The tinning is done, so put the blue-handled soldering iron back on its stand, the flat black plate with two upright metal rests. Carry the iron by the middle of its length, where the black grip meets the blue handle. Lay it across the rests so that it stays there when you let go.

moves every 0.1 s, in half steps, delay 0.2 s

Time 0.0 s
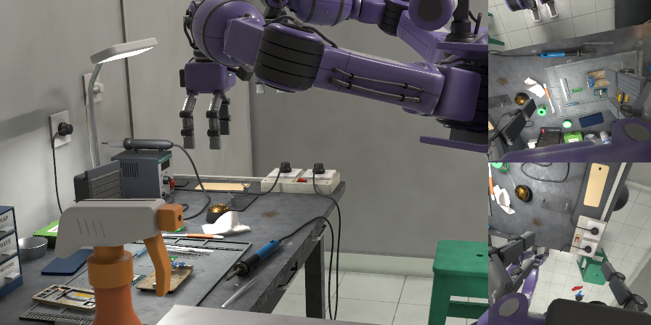C514 R521571743500600500531500595128e603526752 L481578621500600500470500405128e514530545

hold
L504504499500494500500
L511508496500484500460
L520516495500474500460
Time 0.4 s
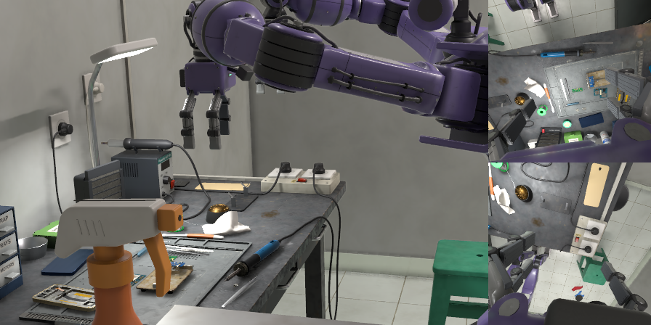C514 R521571743500600500531500595128e603526752 L481578621500600500469500405128e514530545

L523522494500466500460
L525526494500462500460
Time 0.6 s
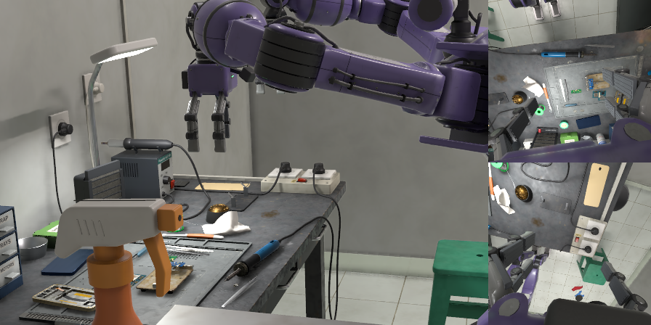C514 R521571743500600500531500595128e603526752 L482579621500600500475500403122e515530544

L523528494500462500462
L523532494500462500500
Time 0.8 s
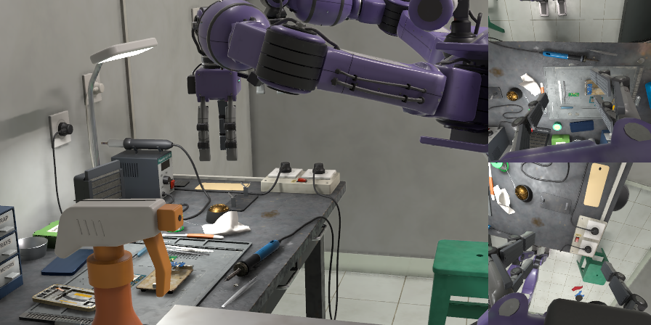C514 R521571743500600500531500595128e603526752 L485582620499600500491500400088e515531542

L521536495499462498500
L520538495501464497500e504506488
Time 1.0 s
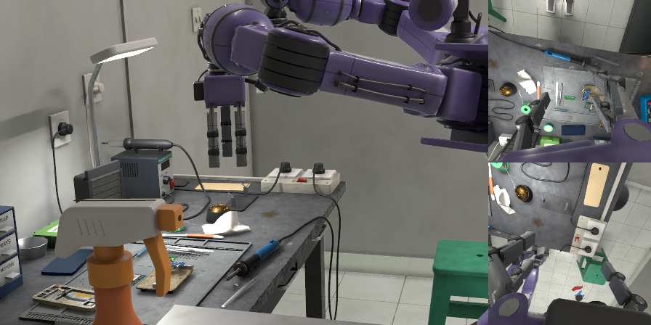C514 R521571743500600500531500595128e603526752 L488585619499600500506500400074e516531541

L519540494500464500500e504506488
L517542494500462500500e504506488
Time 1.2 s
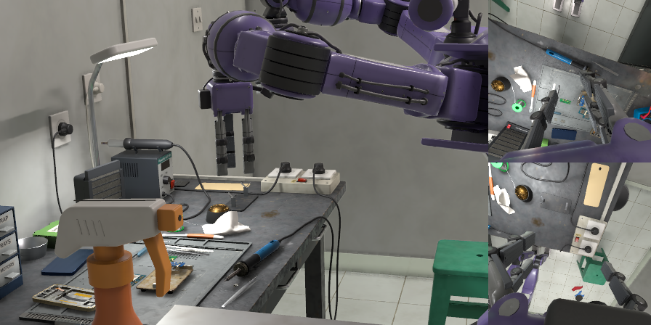C514 R521571743500600500531500595128e603526752 L490590619500600500520500402050e516532539

L518544496500462500500
L516546497500462500500
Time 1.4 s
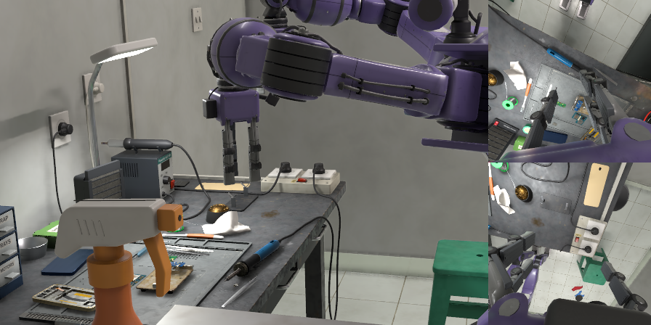C514 R521571743500600500531500595128e603526752 L492594618500600500534500406050e517533538

L516546497500462500500
L515548495502462499500
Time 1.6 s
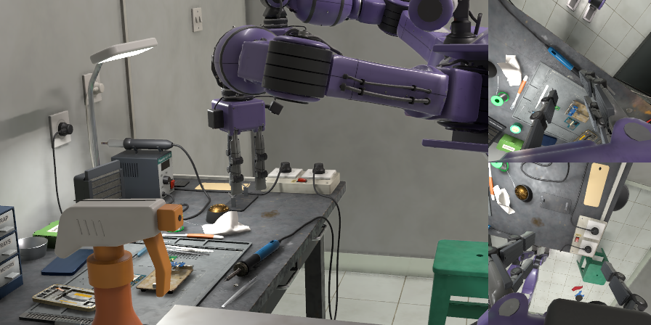C514 R521571743500600500531500595128e603526752 L494599618500600500547500412050e517534537

L513550496502464499500
L512552498500464500500
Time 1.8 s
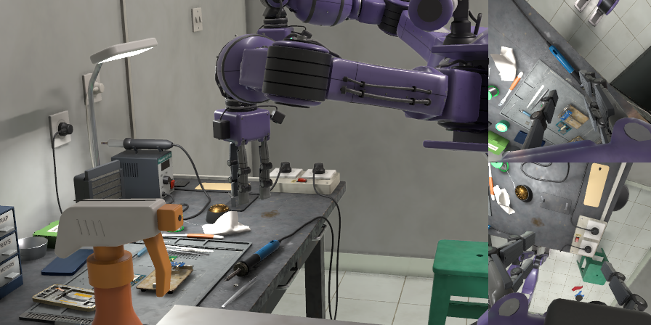C514 R521571743500600500531500595128e603526752 L496604617500600500559500420050e517535536

L510556499500462500500
L509558497500464500500
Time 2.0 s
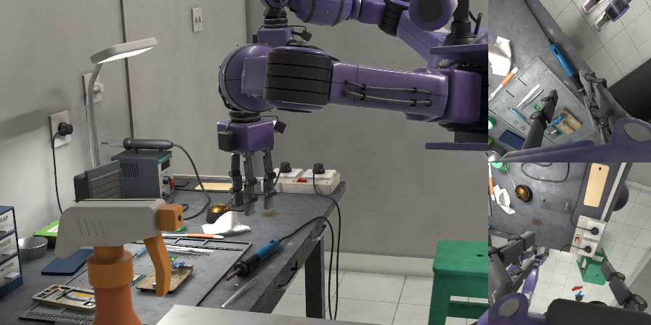C514 R521571743500600500531500595128e603526752 L497608617500600500568500426050e517537535

L508556497500468500500e495516504
L506546500500476500500e496510501
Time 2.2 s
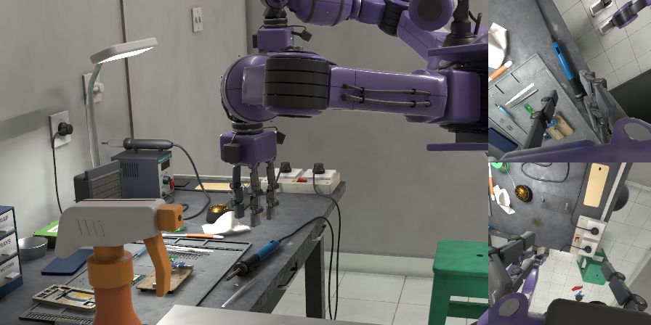C514 R521571743500600500531500595128e603526752 L498614617500600500577500437050e516540536

L504532499500484500500
L502518499500490500500
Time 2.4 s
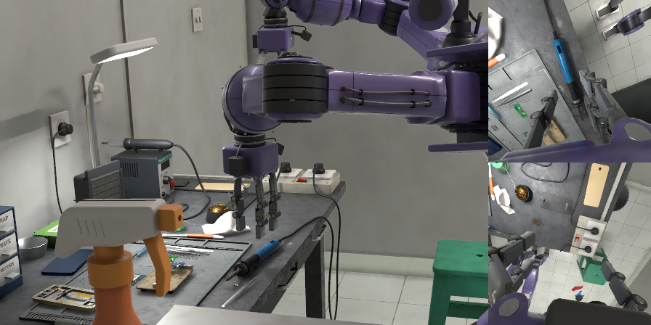C514 R521571743500600500531500595128e603526752 L499622617500600500586500449050e516542536

L500506500
hold
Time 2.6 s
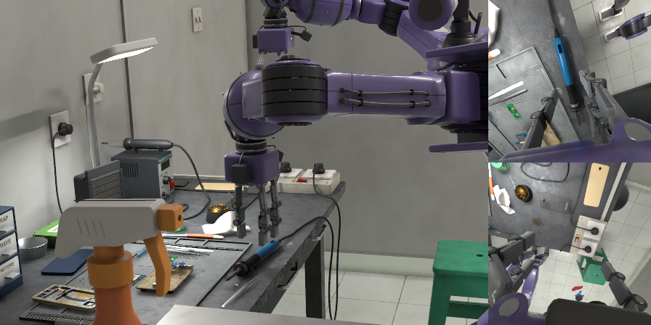C514 R521571743500600500531500595128e603526752 L499625616500600500589500454050e515543536

hold
L500504500
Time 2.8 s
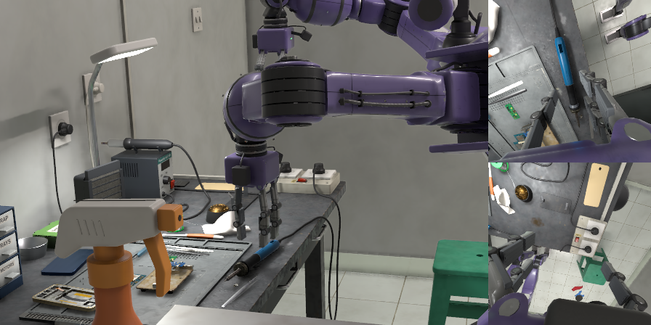C514 R521571743500600500531500595128e603526752 L499625616500600500589500454050e515543536

L498524501
L499544503501500497500
L501548502
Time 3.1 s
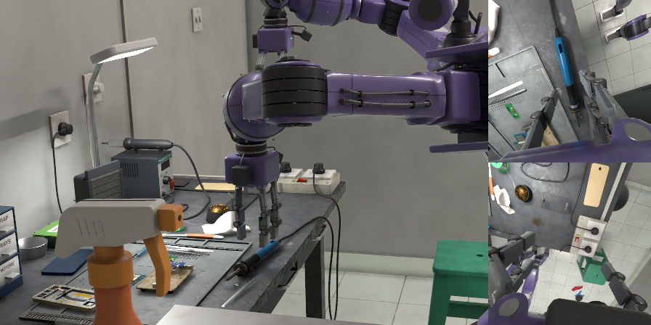C514 R521571743500600500531500595128e603526752 L499626616500600500589500454050e515543536

L500542500
L500530500
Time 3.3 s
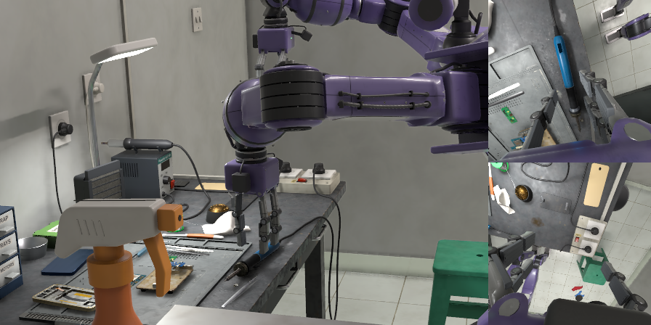C514 R521571743500600500531500595128e603526752 L499629617500600500589500454050e515546537

L502520499
L500510500
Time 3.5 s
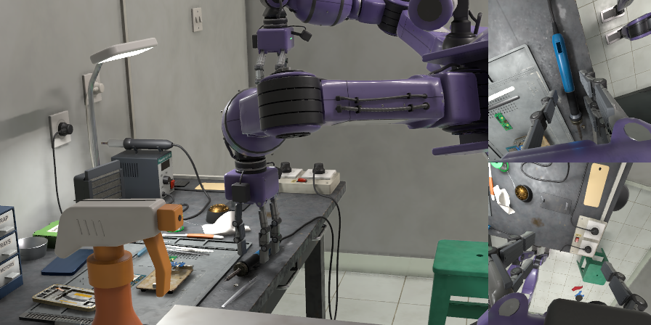C514 R521571743500600500531500595128e603526752 L499635617501600500589499454050e514548538

hold
hold
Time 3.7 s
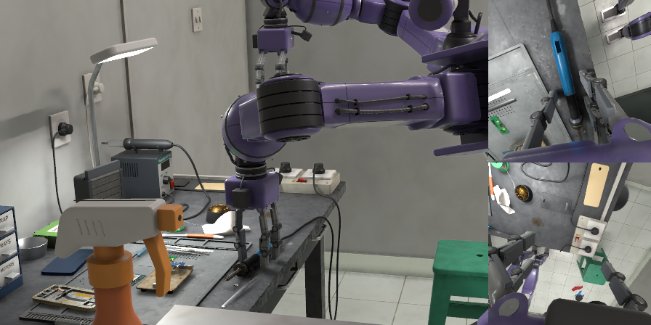C514 R521571743500600500531500595128e603526752 L499637617501600500589499454050e514549538

L500500500500500500460
L500500500500500500460
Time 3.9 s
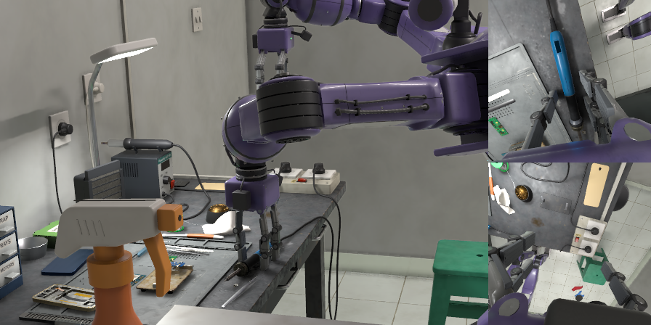C514 R521571743500600500531500595128e603526752 L499638617501600500589499454050e514550538

L500500500500500500460
hold
L500500500500500500464
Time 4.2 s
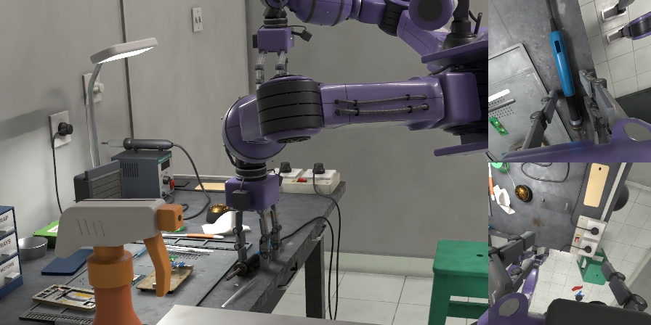C514 R521571743500600500531500595128e603526752 L499638617501600500589499454050e514550538

hold
hold
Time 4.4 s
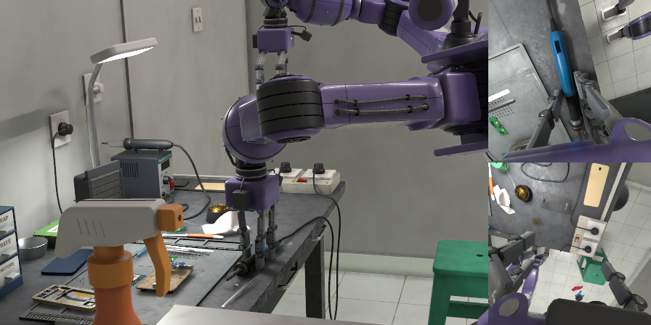C514 R521571743500600500531500595128e603526752 L499638617501600500589499454021e514550538

hold
hold
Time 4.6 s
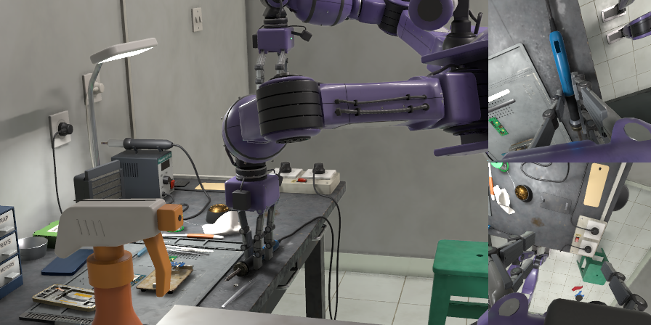C514 R521571743500600500531500595128e603526752 L499638617501600500589499454019e514550538

hold
R503500509 L501480502
R507500521 L500458506e501476504
R511500532 L498438520
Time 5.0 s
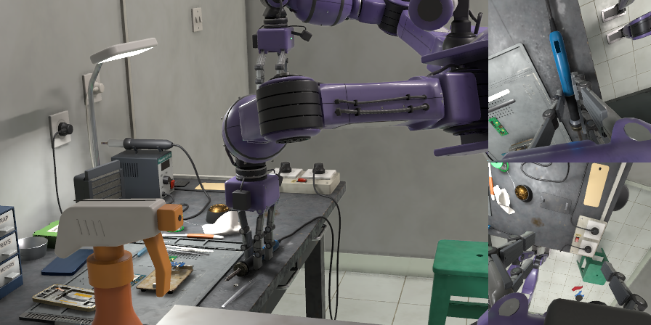C514 R521571743500600500531500595128e603526752 L499638617501600500589499454019e514550538

R514500542 L500430536
R515502550 L497432560
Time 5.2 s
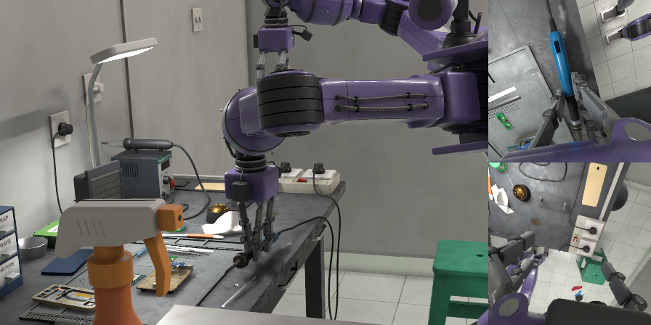C514 R522571746500600500531500595128e604526753 L499632618501600500589500454019e514547538

R516500554 L493440580
R517500549 L494456593e471486584
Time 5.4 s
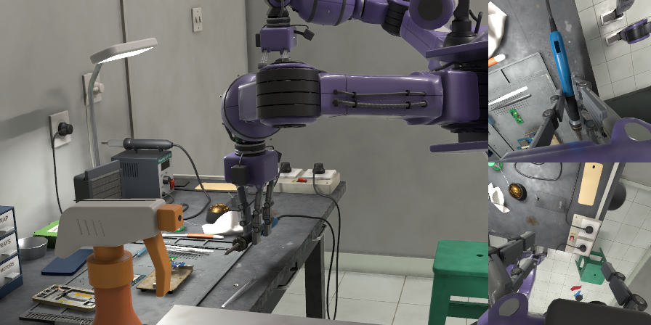C514 R524571751500600500531500595128e605526753 L499624622501600500589500454019e513544540

R513500540 L492472600501498502500e474490591
R509500527 L486482602504496505500e480494589
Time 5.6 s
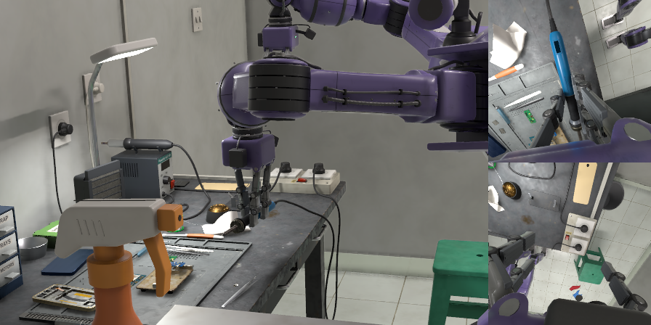C514 R525571757500600500531500595128e607527754 L498618632501600500589499454019e511543547

R504500518 L482486603506496506500
L478488604509494508500
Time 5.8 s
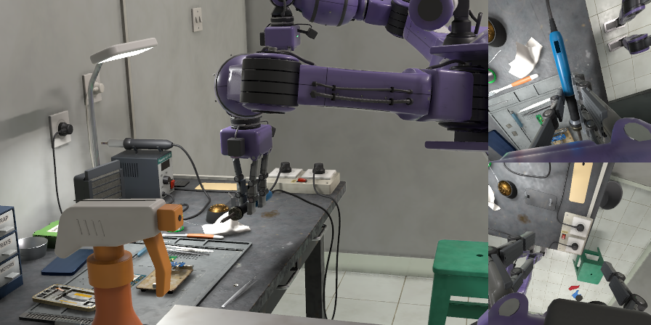C514 R527571761500600499531500595128e608528754 L497616643500600500589500455019e508541557

L478490603511490507500
L476492603511490509500
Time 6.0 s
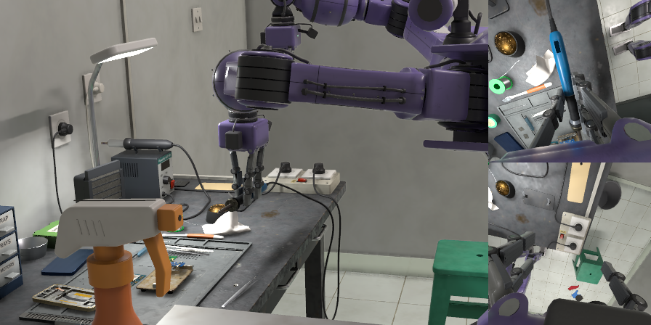C514 R527571762500600500531500595128e609528754 L495614654498600502590503457019e506541567

R500500500 L474492604512490511500e502504575
L476492603514488510500e506498580
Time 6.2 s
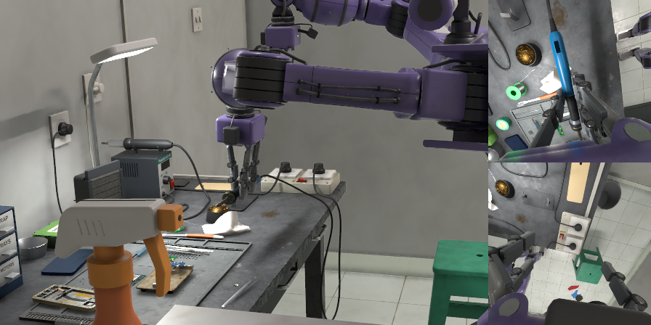C514 R527571762500600500531500595128e609528754 L493613666496600506592506460019e505542577

L478492604514488510500
L481496606514488510500
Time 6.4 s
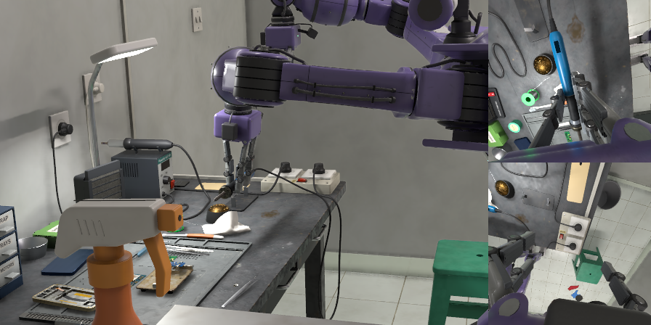C514 R527571762500600500531500595128e609528754 L491613674493599508592509463019e505543586

L483494605514488510500
L487494606513488508500
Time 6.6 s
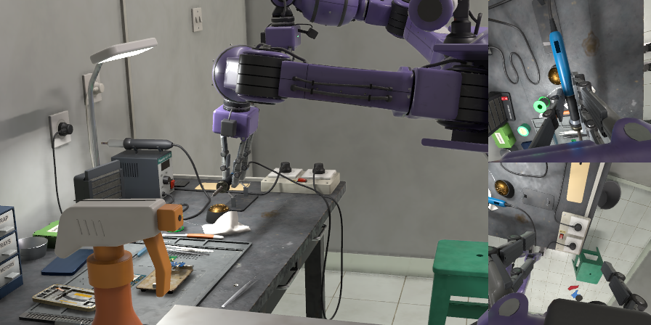C514 R527571762500600500531500595128e609528754 L488612688489599513594515469019e506543595

L494496608513488506500e531506586
L504498606512490504500
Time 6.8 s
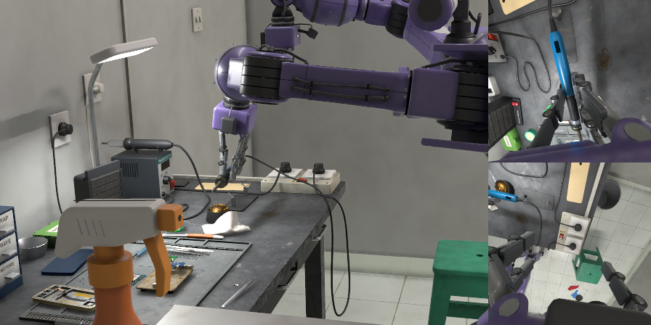C514 R527571762500600500531500595128e609528754 L487611700485598516595519473019e508545604

L513500606510492503500
L519510601509492501500
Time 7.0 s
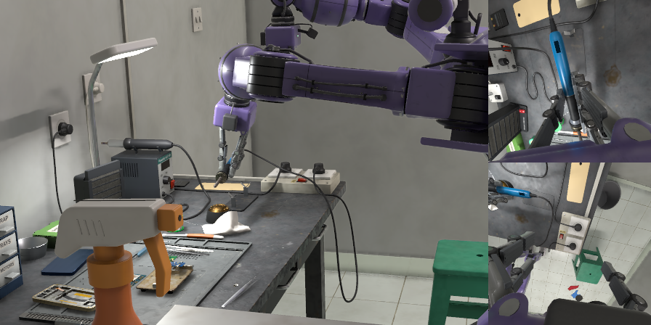C514 R527571762500600500531500595128e609528754 L487611712483597519595521478019e512546614

L523522598509494501500
L522538583
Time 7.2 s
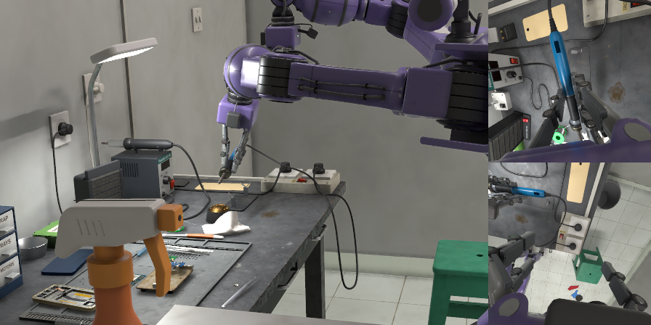C514 R527571762500600500531500595128e609528754 L489611723483596521596521481019e517547625

L519550561501500504500
L510544516493506504500
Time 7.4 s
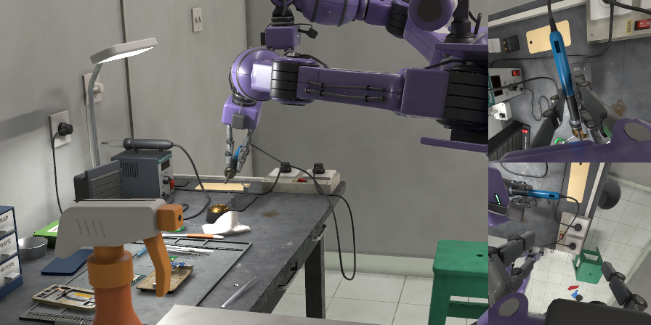C514 R527571762500600500531500595128e609528754 L491614733483596523596521483019e524551635

L499530473485512507500
L493518454485514505500e477492476
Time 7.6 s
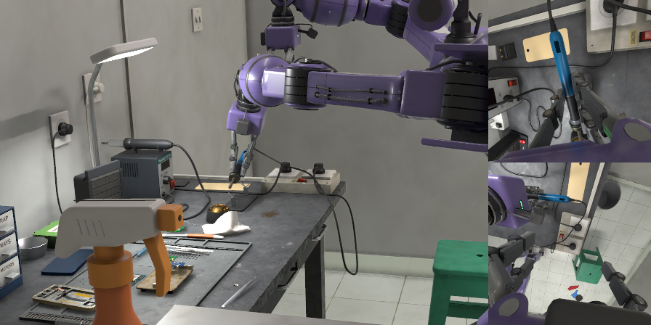C514 R527571762500600500531500595128e609528754 L494620738482596522596522482019e531555644

L496514457487512504500
L497508467489510504500
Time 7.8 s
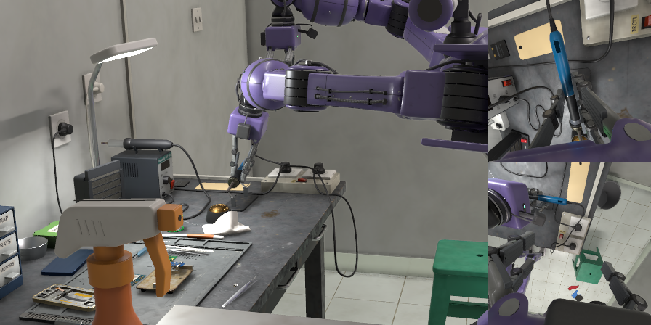C514 R527571762500600500531500595128e609528754 L493623734480596518594524476019e531556644

L499506473490506501500
R500500500 L499502484
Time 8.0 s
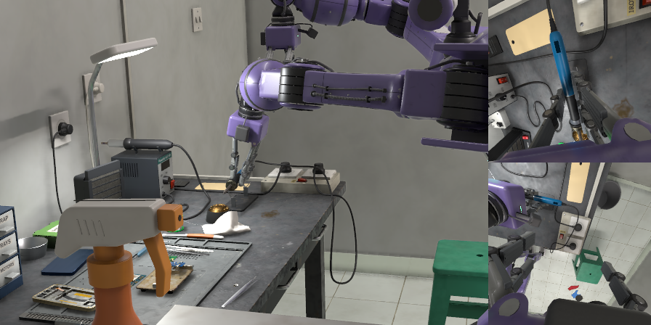C514 R527571762500600500531500595128e609528754 L493624730479597514593524471019e528555641

hold
L500500500
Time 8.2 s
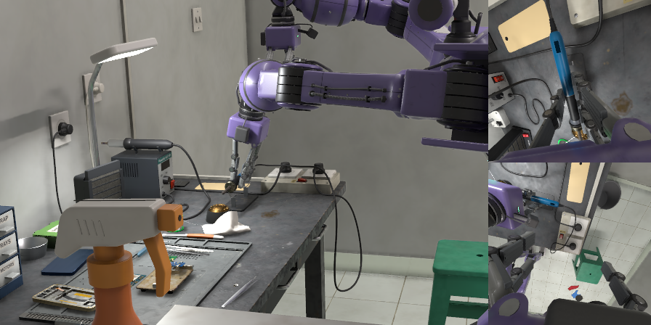C514 R527571762500600500531500595128e609528754 L493624727479597512592524468019e527555639

hold
hold
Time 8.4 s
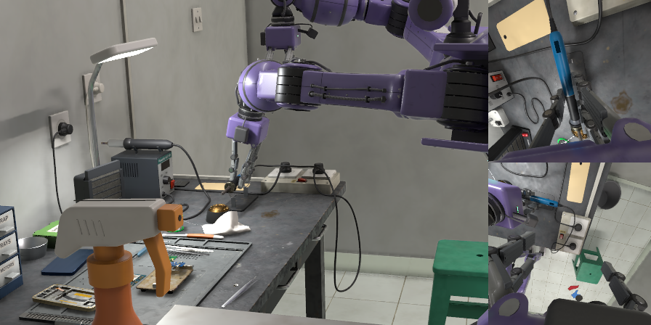C514 R527571762500600500531500595128e609528754 L493624727479597512592523469019e527555639

hold
hold
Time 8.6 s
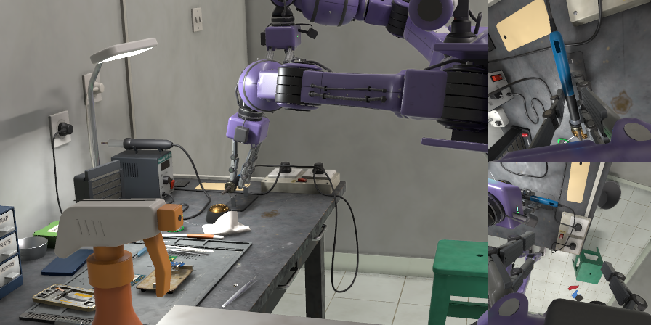C514 R527571762500600500531500595128e609528754 L493624727479597512592523469019e527555639

hold
hold
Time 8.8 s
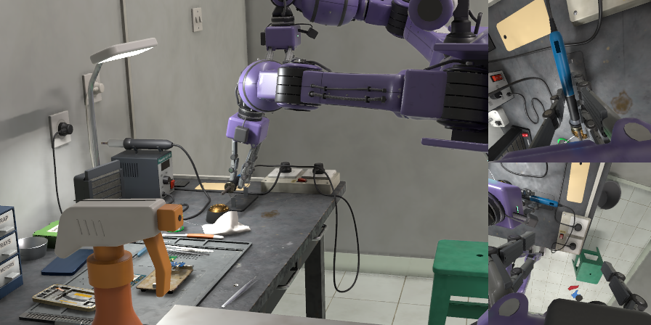C514 R527571762500600500531500595128e609528754 L493624727479597512592523469019e527555639

hold
hold
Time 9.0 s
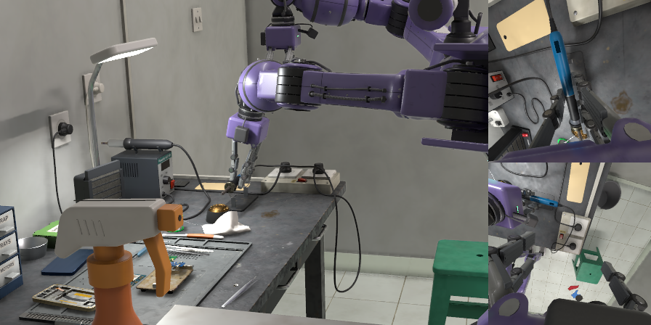C514 R527571762500600500531500595128e609528754 L493624727479597512592523469019e527555639

hold
hold
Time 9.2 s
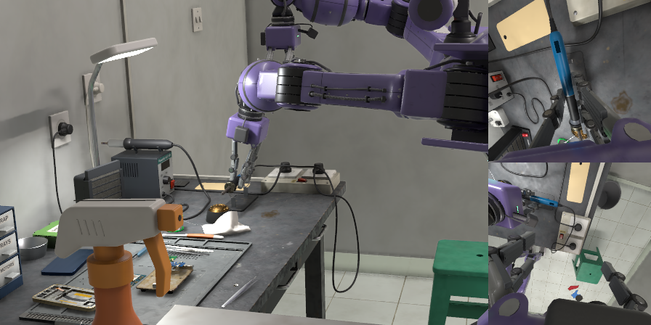C514 R527571762500600500531500595128e609528754 L493624727479597512592523469019e527555639

hold
hold
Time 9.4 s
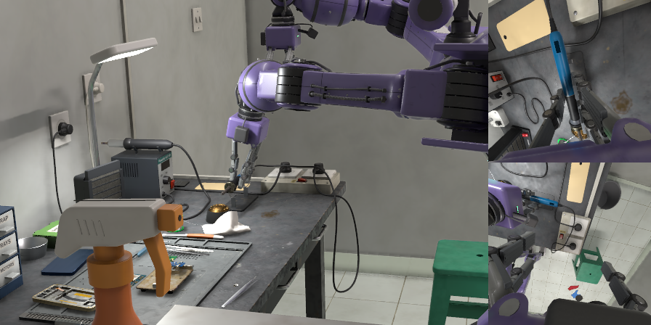C514 R527571762500600500531500595128e609528754 L493624727479597512592523469019e527555639

hold
hold
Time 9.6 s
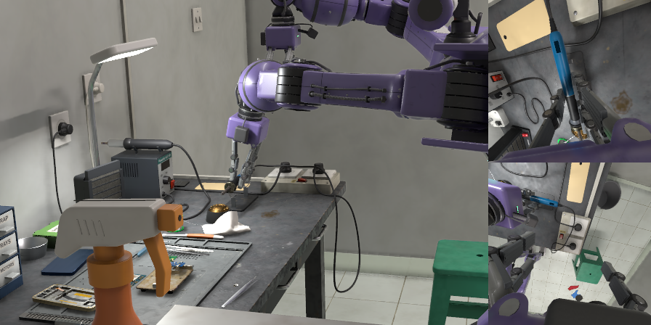C514 R527571762500600500531500595128e609528754 L493624727479597512592523469019e527555639

hold
hold
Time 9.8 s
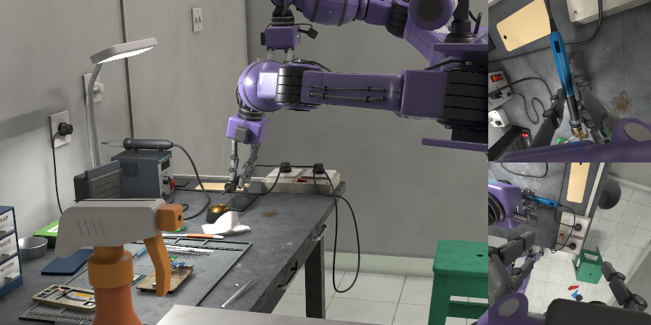C514 R527571762500600500531500595128e609528754 L493624727479597512592523469019e527555639

hold
hold
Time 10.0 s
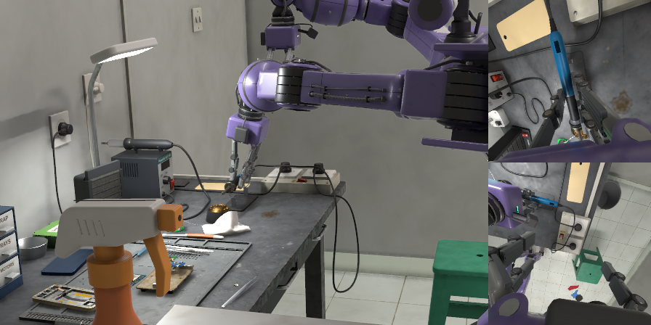C514 R527571762500600500531500595128e609528754 L493624727479597512592523469019e527555639

hold
hold
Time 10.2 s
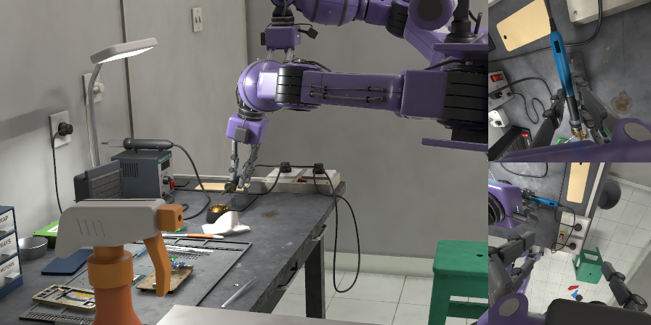C514 R527571762500600500531500595128e609528754 L493624727479597512592523469019e527555639

hold
hold
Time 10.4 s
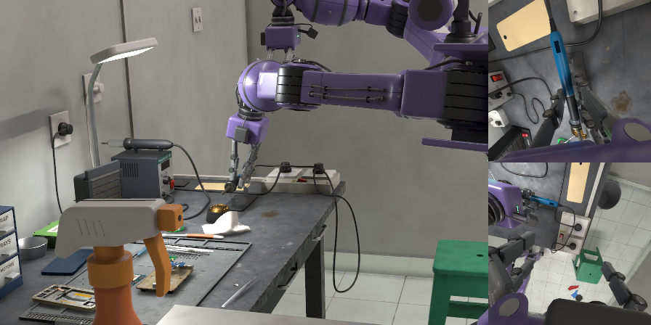C514 R527571762500600500531500595128e609528754 L493624727479597512592523469019e527555639

hold
L501510502501502502500
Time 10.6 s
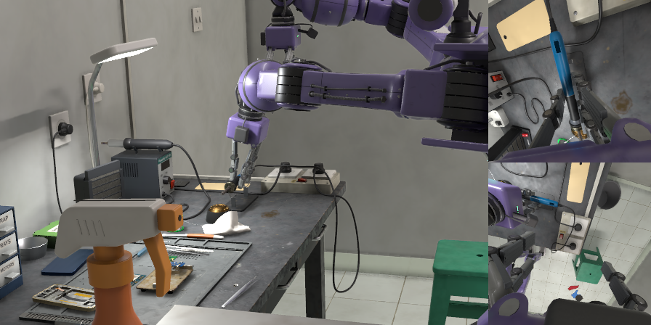C514 R527571762500600500531500595128e609528754 L493624727479597512592523469019e527555639

L499520503
L501522502
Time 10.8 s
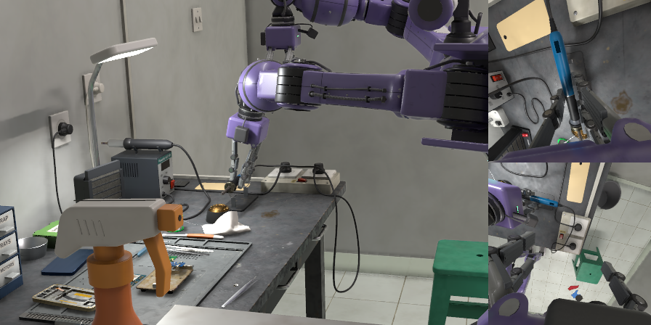C514 R527571762500600500531500595128e609528754 L493625727479597512592524468019e527555639

L500516500
L500512500
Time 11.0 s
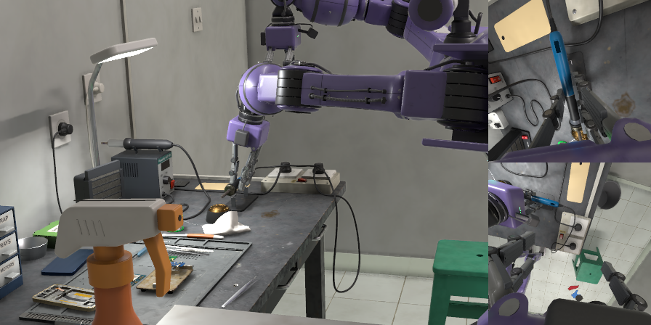C514 R527571762500600500531500595128e609528754 L493627728479597512592524468019e527556639

L500508500
hold
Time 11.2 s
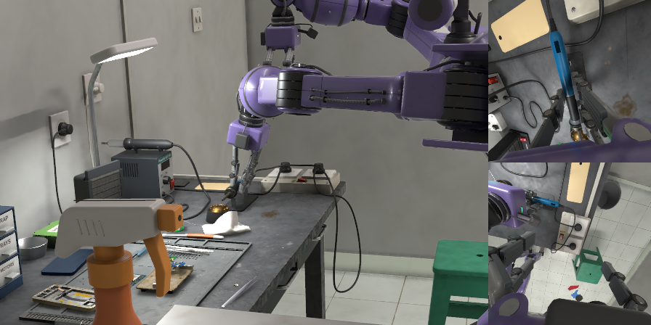C514 R527571762500600500531500595128e609528754 L493629728479597512592524468019e527557639

hold
hold
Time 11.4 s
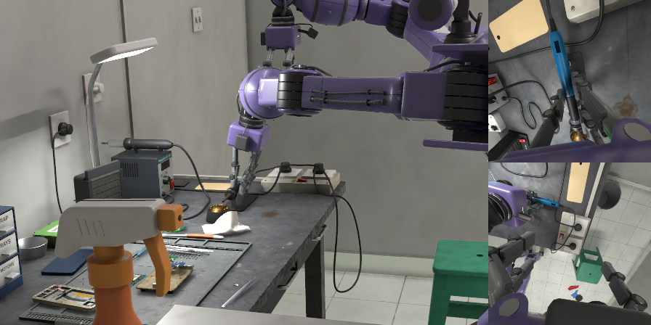C514 R527571762500600500531500595128e609528754 L493629728479597512592524468019e527558639

L500500500500500500526
hold
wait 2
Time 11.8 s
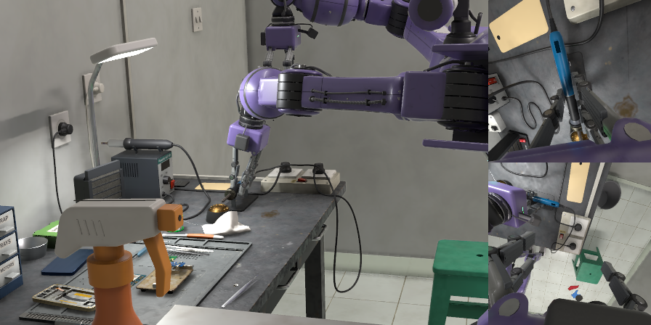C514 R527571762500600500531500595128e609528754 L493629728479597512591524468019e527558639

hold
hold
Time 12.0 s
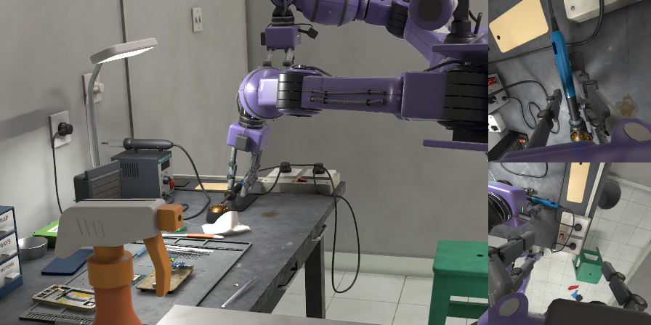C514 R527571762500600500531500595128e609528754 L493629728479597512591524468042e527558639

hold
hold
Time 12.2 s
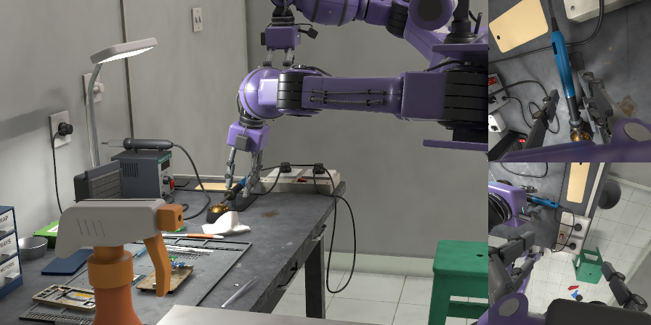C514 R527571762500600500531500595128e609528754 L493629728479597512591524468045e527558639

hold
hold
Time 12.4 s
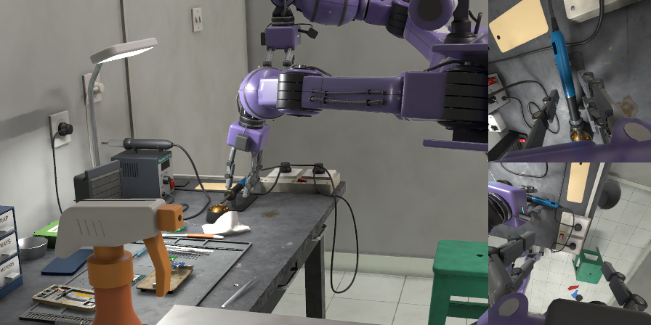C514 R527571762500600500531500595128e609528754 L493629728479597512591524468045e527558639

hold
hold
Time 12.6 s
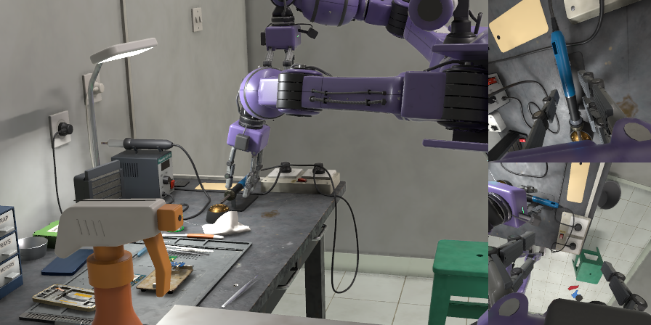C514 R527571762500600500531500595128e609528754 L493629728479597512591524468045e527558639

hold
hold
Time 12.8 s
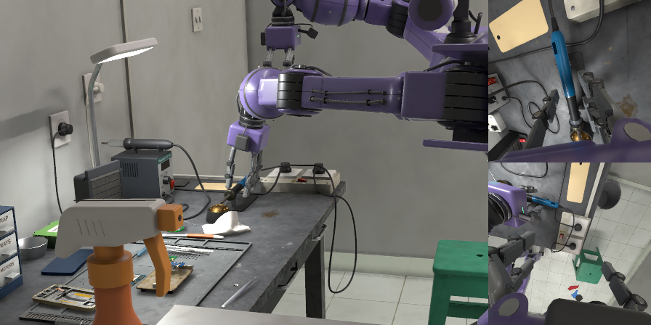C514 R527571762500600500531500595128e609528754 L493629728479597512591524468045e527558639

hold
hold
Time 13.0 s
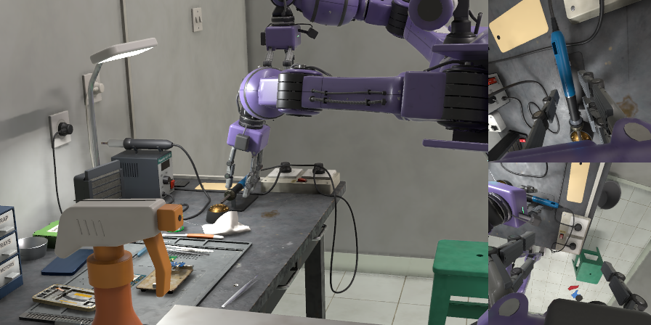C514 R527571762500600500531500595128e609528754 L493629728479597512591524468045e527558639

hold
hold
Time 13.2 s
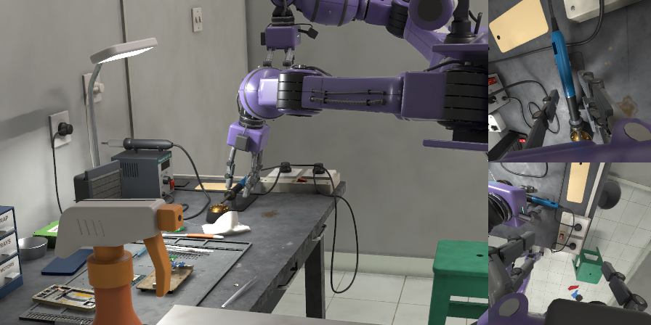C514 R527571762500600500531500595128e609528754 L493629728479597512591524468045e527558639

hold
hold
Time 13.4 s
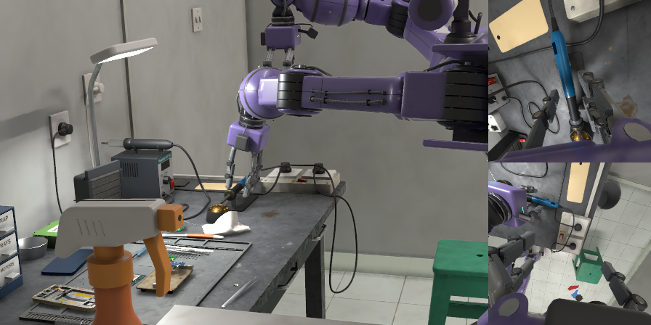C514 R527571762500600500531500595128e609528754 L493629728479597512591524468045e527558639

hold
L503480497
L507458496
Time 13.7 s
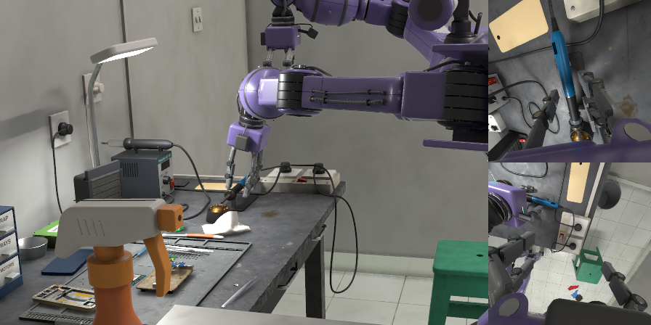C514 R527571762500600500531500595128e609528754 L493629728479597512591524468045e527558639

L515436489
L526428478e477446470
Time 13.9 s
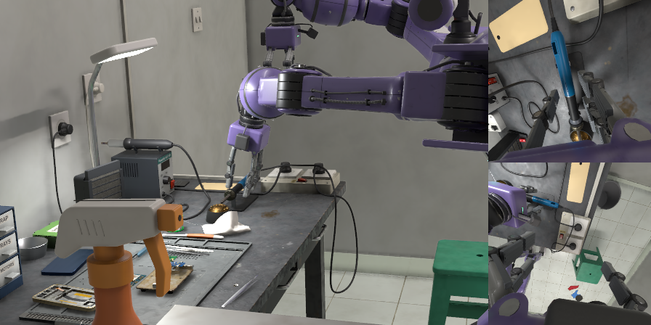C514 R527571762500600500531500595128e609528754 L493628727479597512591524468045e526557639

L530428469e474442460
L532440464e475450458
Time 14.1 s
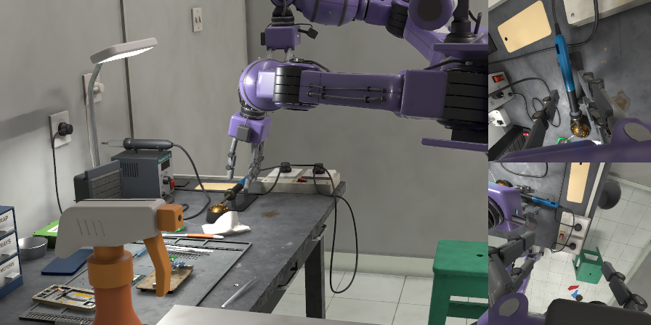C514 R527571762500600500531500595128e609528754 L494623727479597512591524468045e525553636

L528458465
L522472471
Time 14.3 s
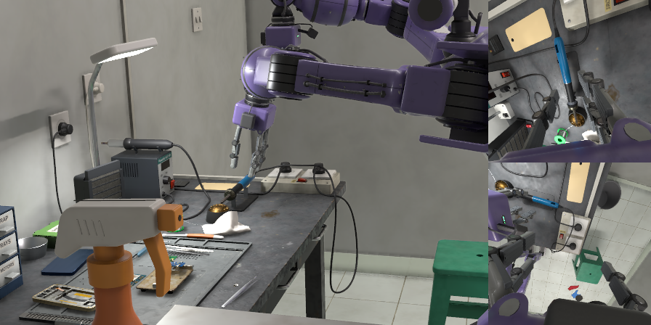C514 R527571762500600500531500595128e609528754 L498613723478597513591525468045e522546632

L512486485
hold
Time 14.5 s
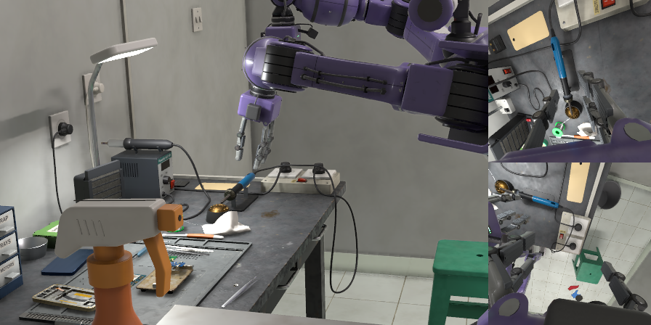C514 R527571762500600500531500595128e609528754 L501608719478597513591525468045e519542628

hold
hold
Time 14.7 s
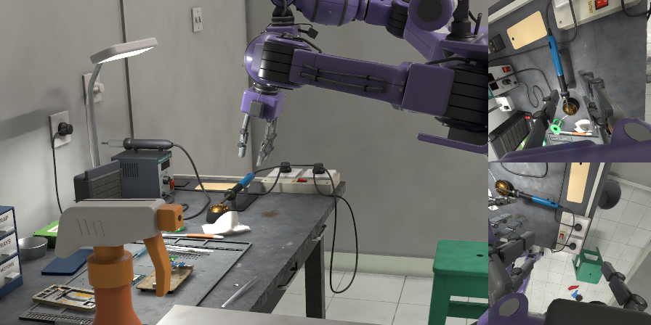C514 R527571762500600500531500595128e609528754 L502606718478597513591525468045e518541626

hold
hold
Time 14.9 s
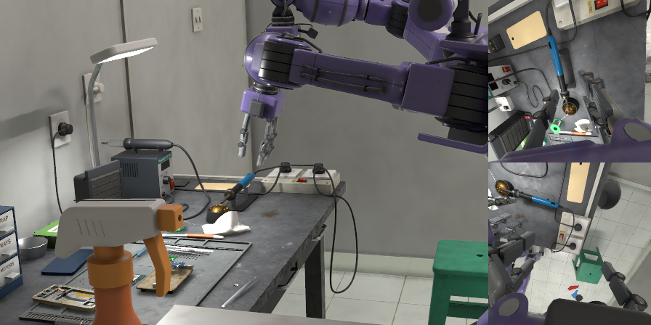C514 R527571762500600500531500595128e609528754 L502606718479597512591524468045e518541626

hold
hold
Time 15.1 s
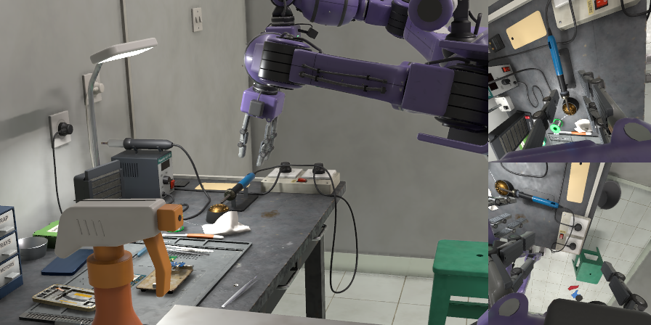C514 R527571762500600500531500595128e609528754 L502606718479597512591524468045e518541626

hold
hold
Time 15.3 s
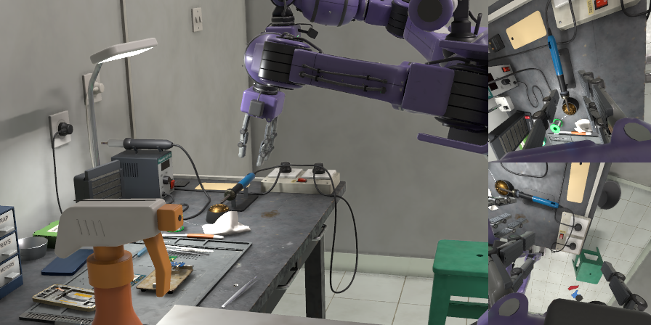C514 R527571762500600500531500595128e609528754 L502606718479597512591524468045e518541626

hold
hold
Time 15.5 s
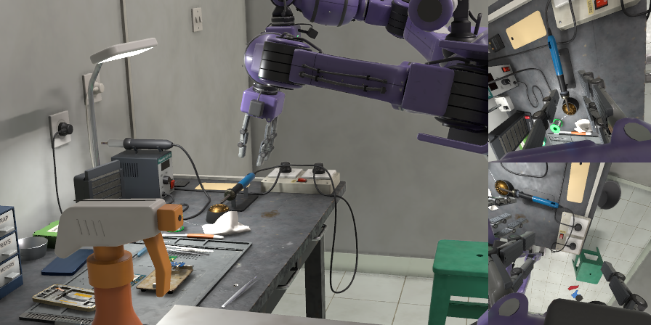C514 R527571762500600500531500595128e609528754 L502607718479597512591524468045e518541626

hold
hold
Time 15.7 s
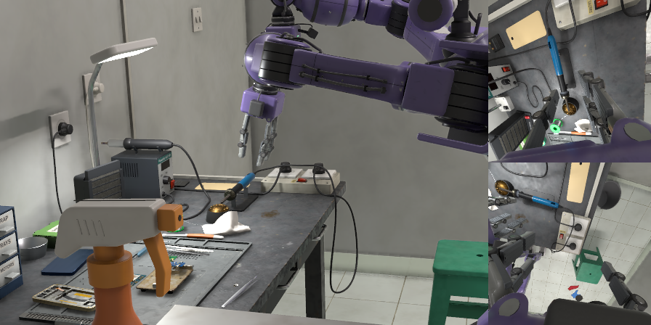C514 R527571762500600500531500595128e609528754 L502607718479597512591524468045e518541626

done
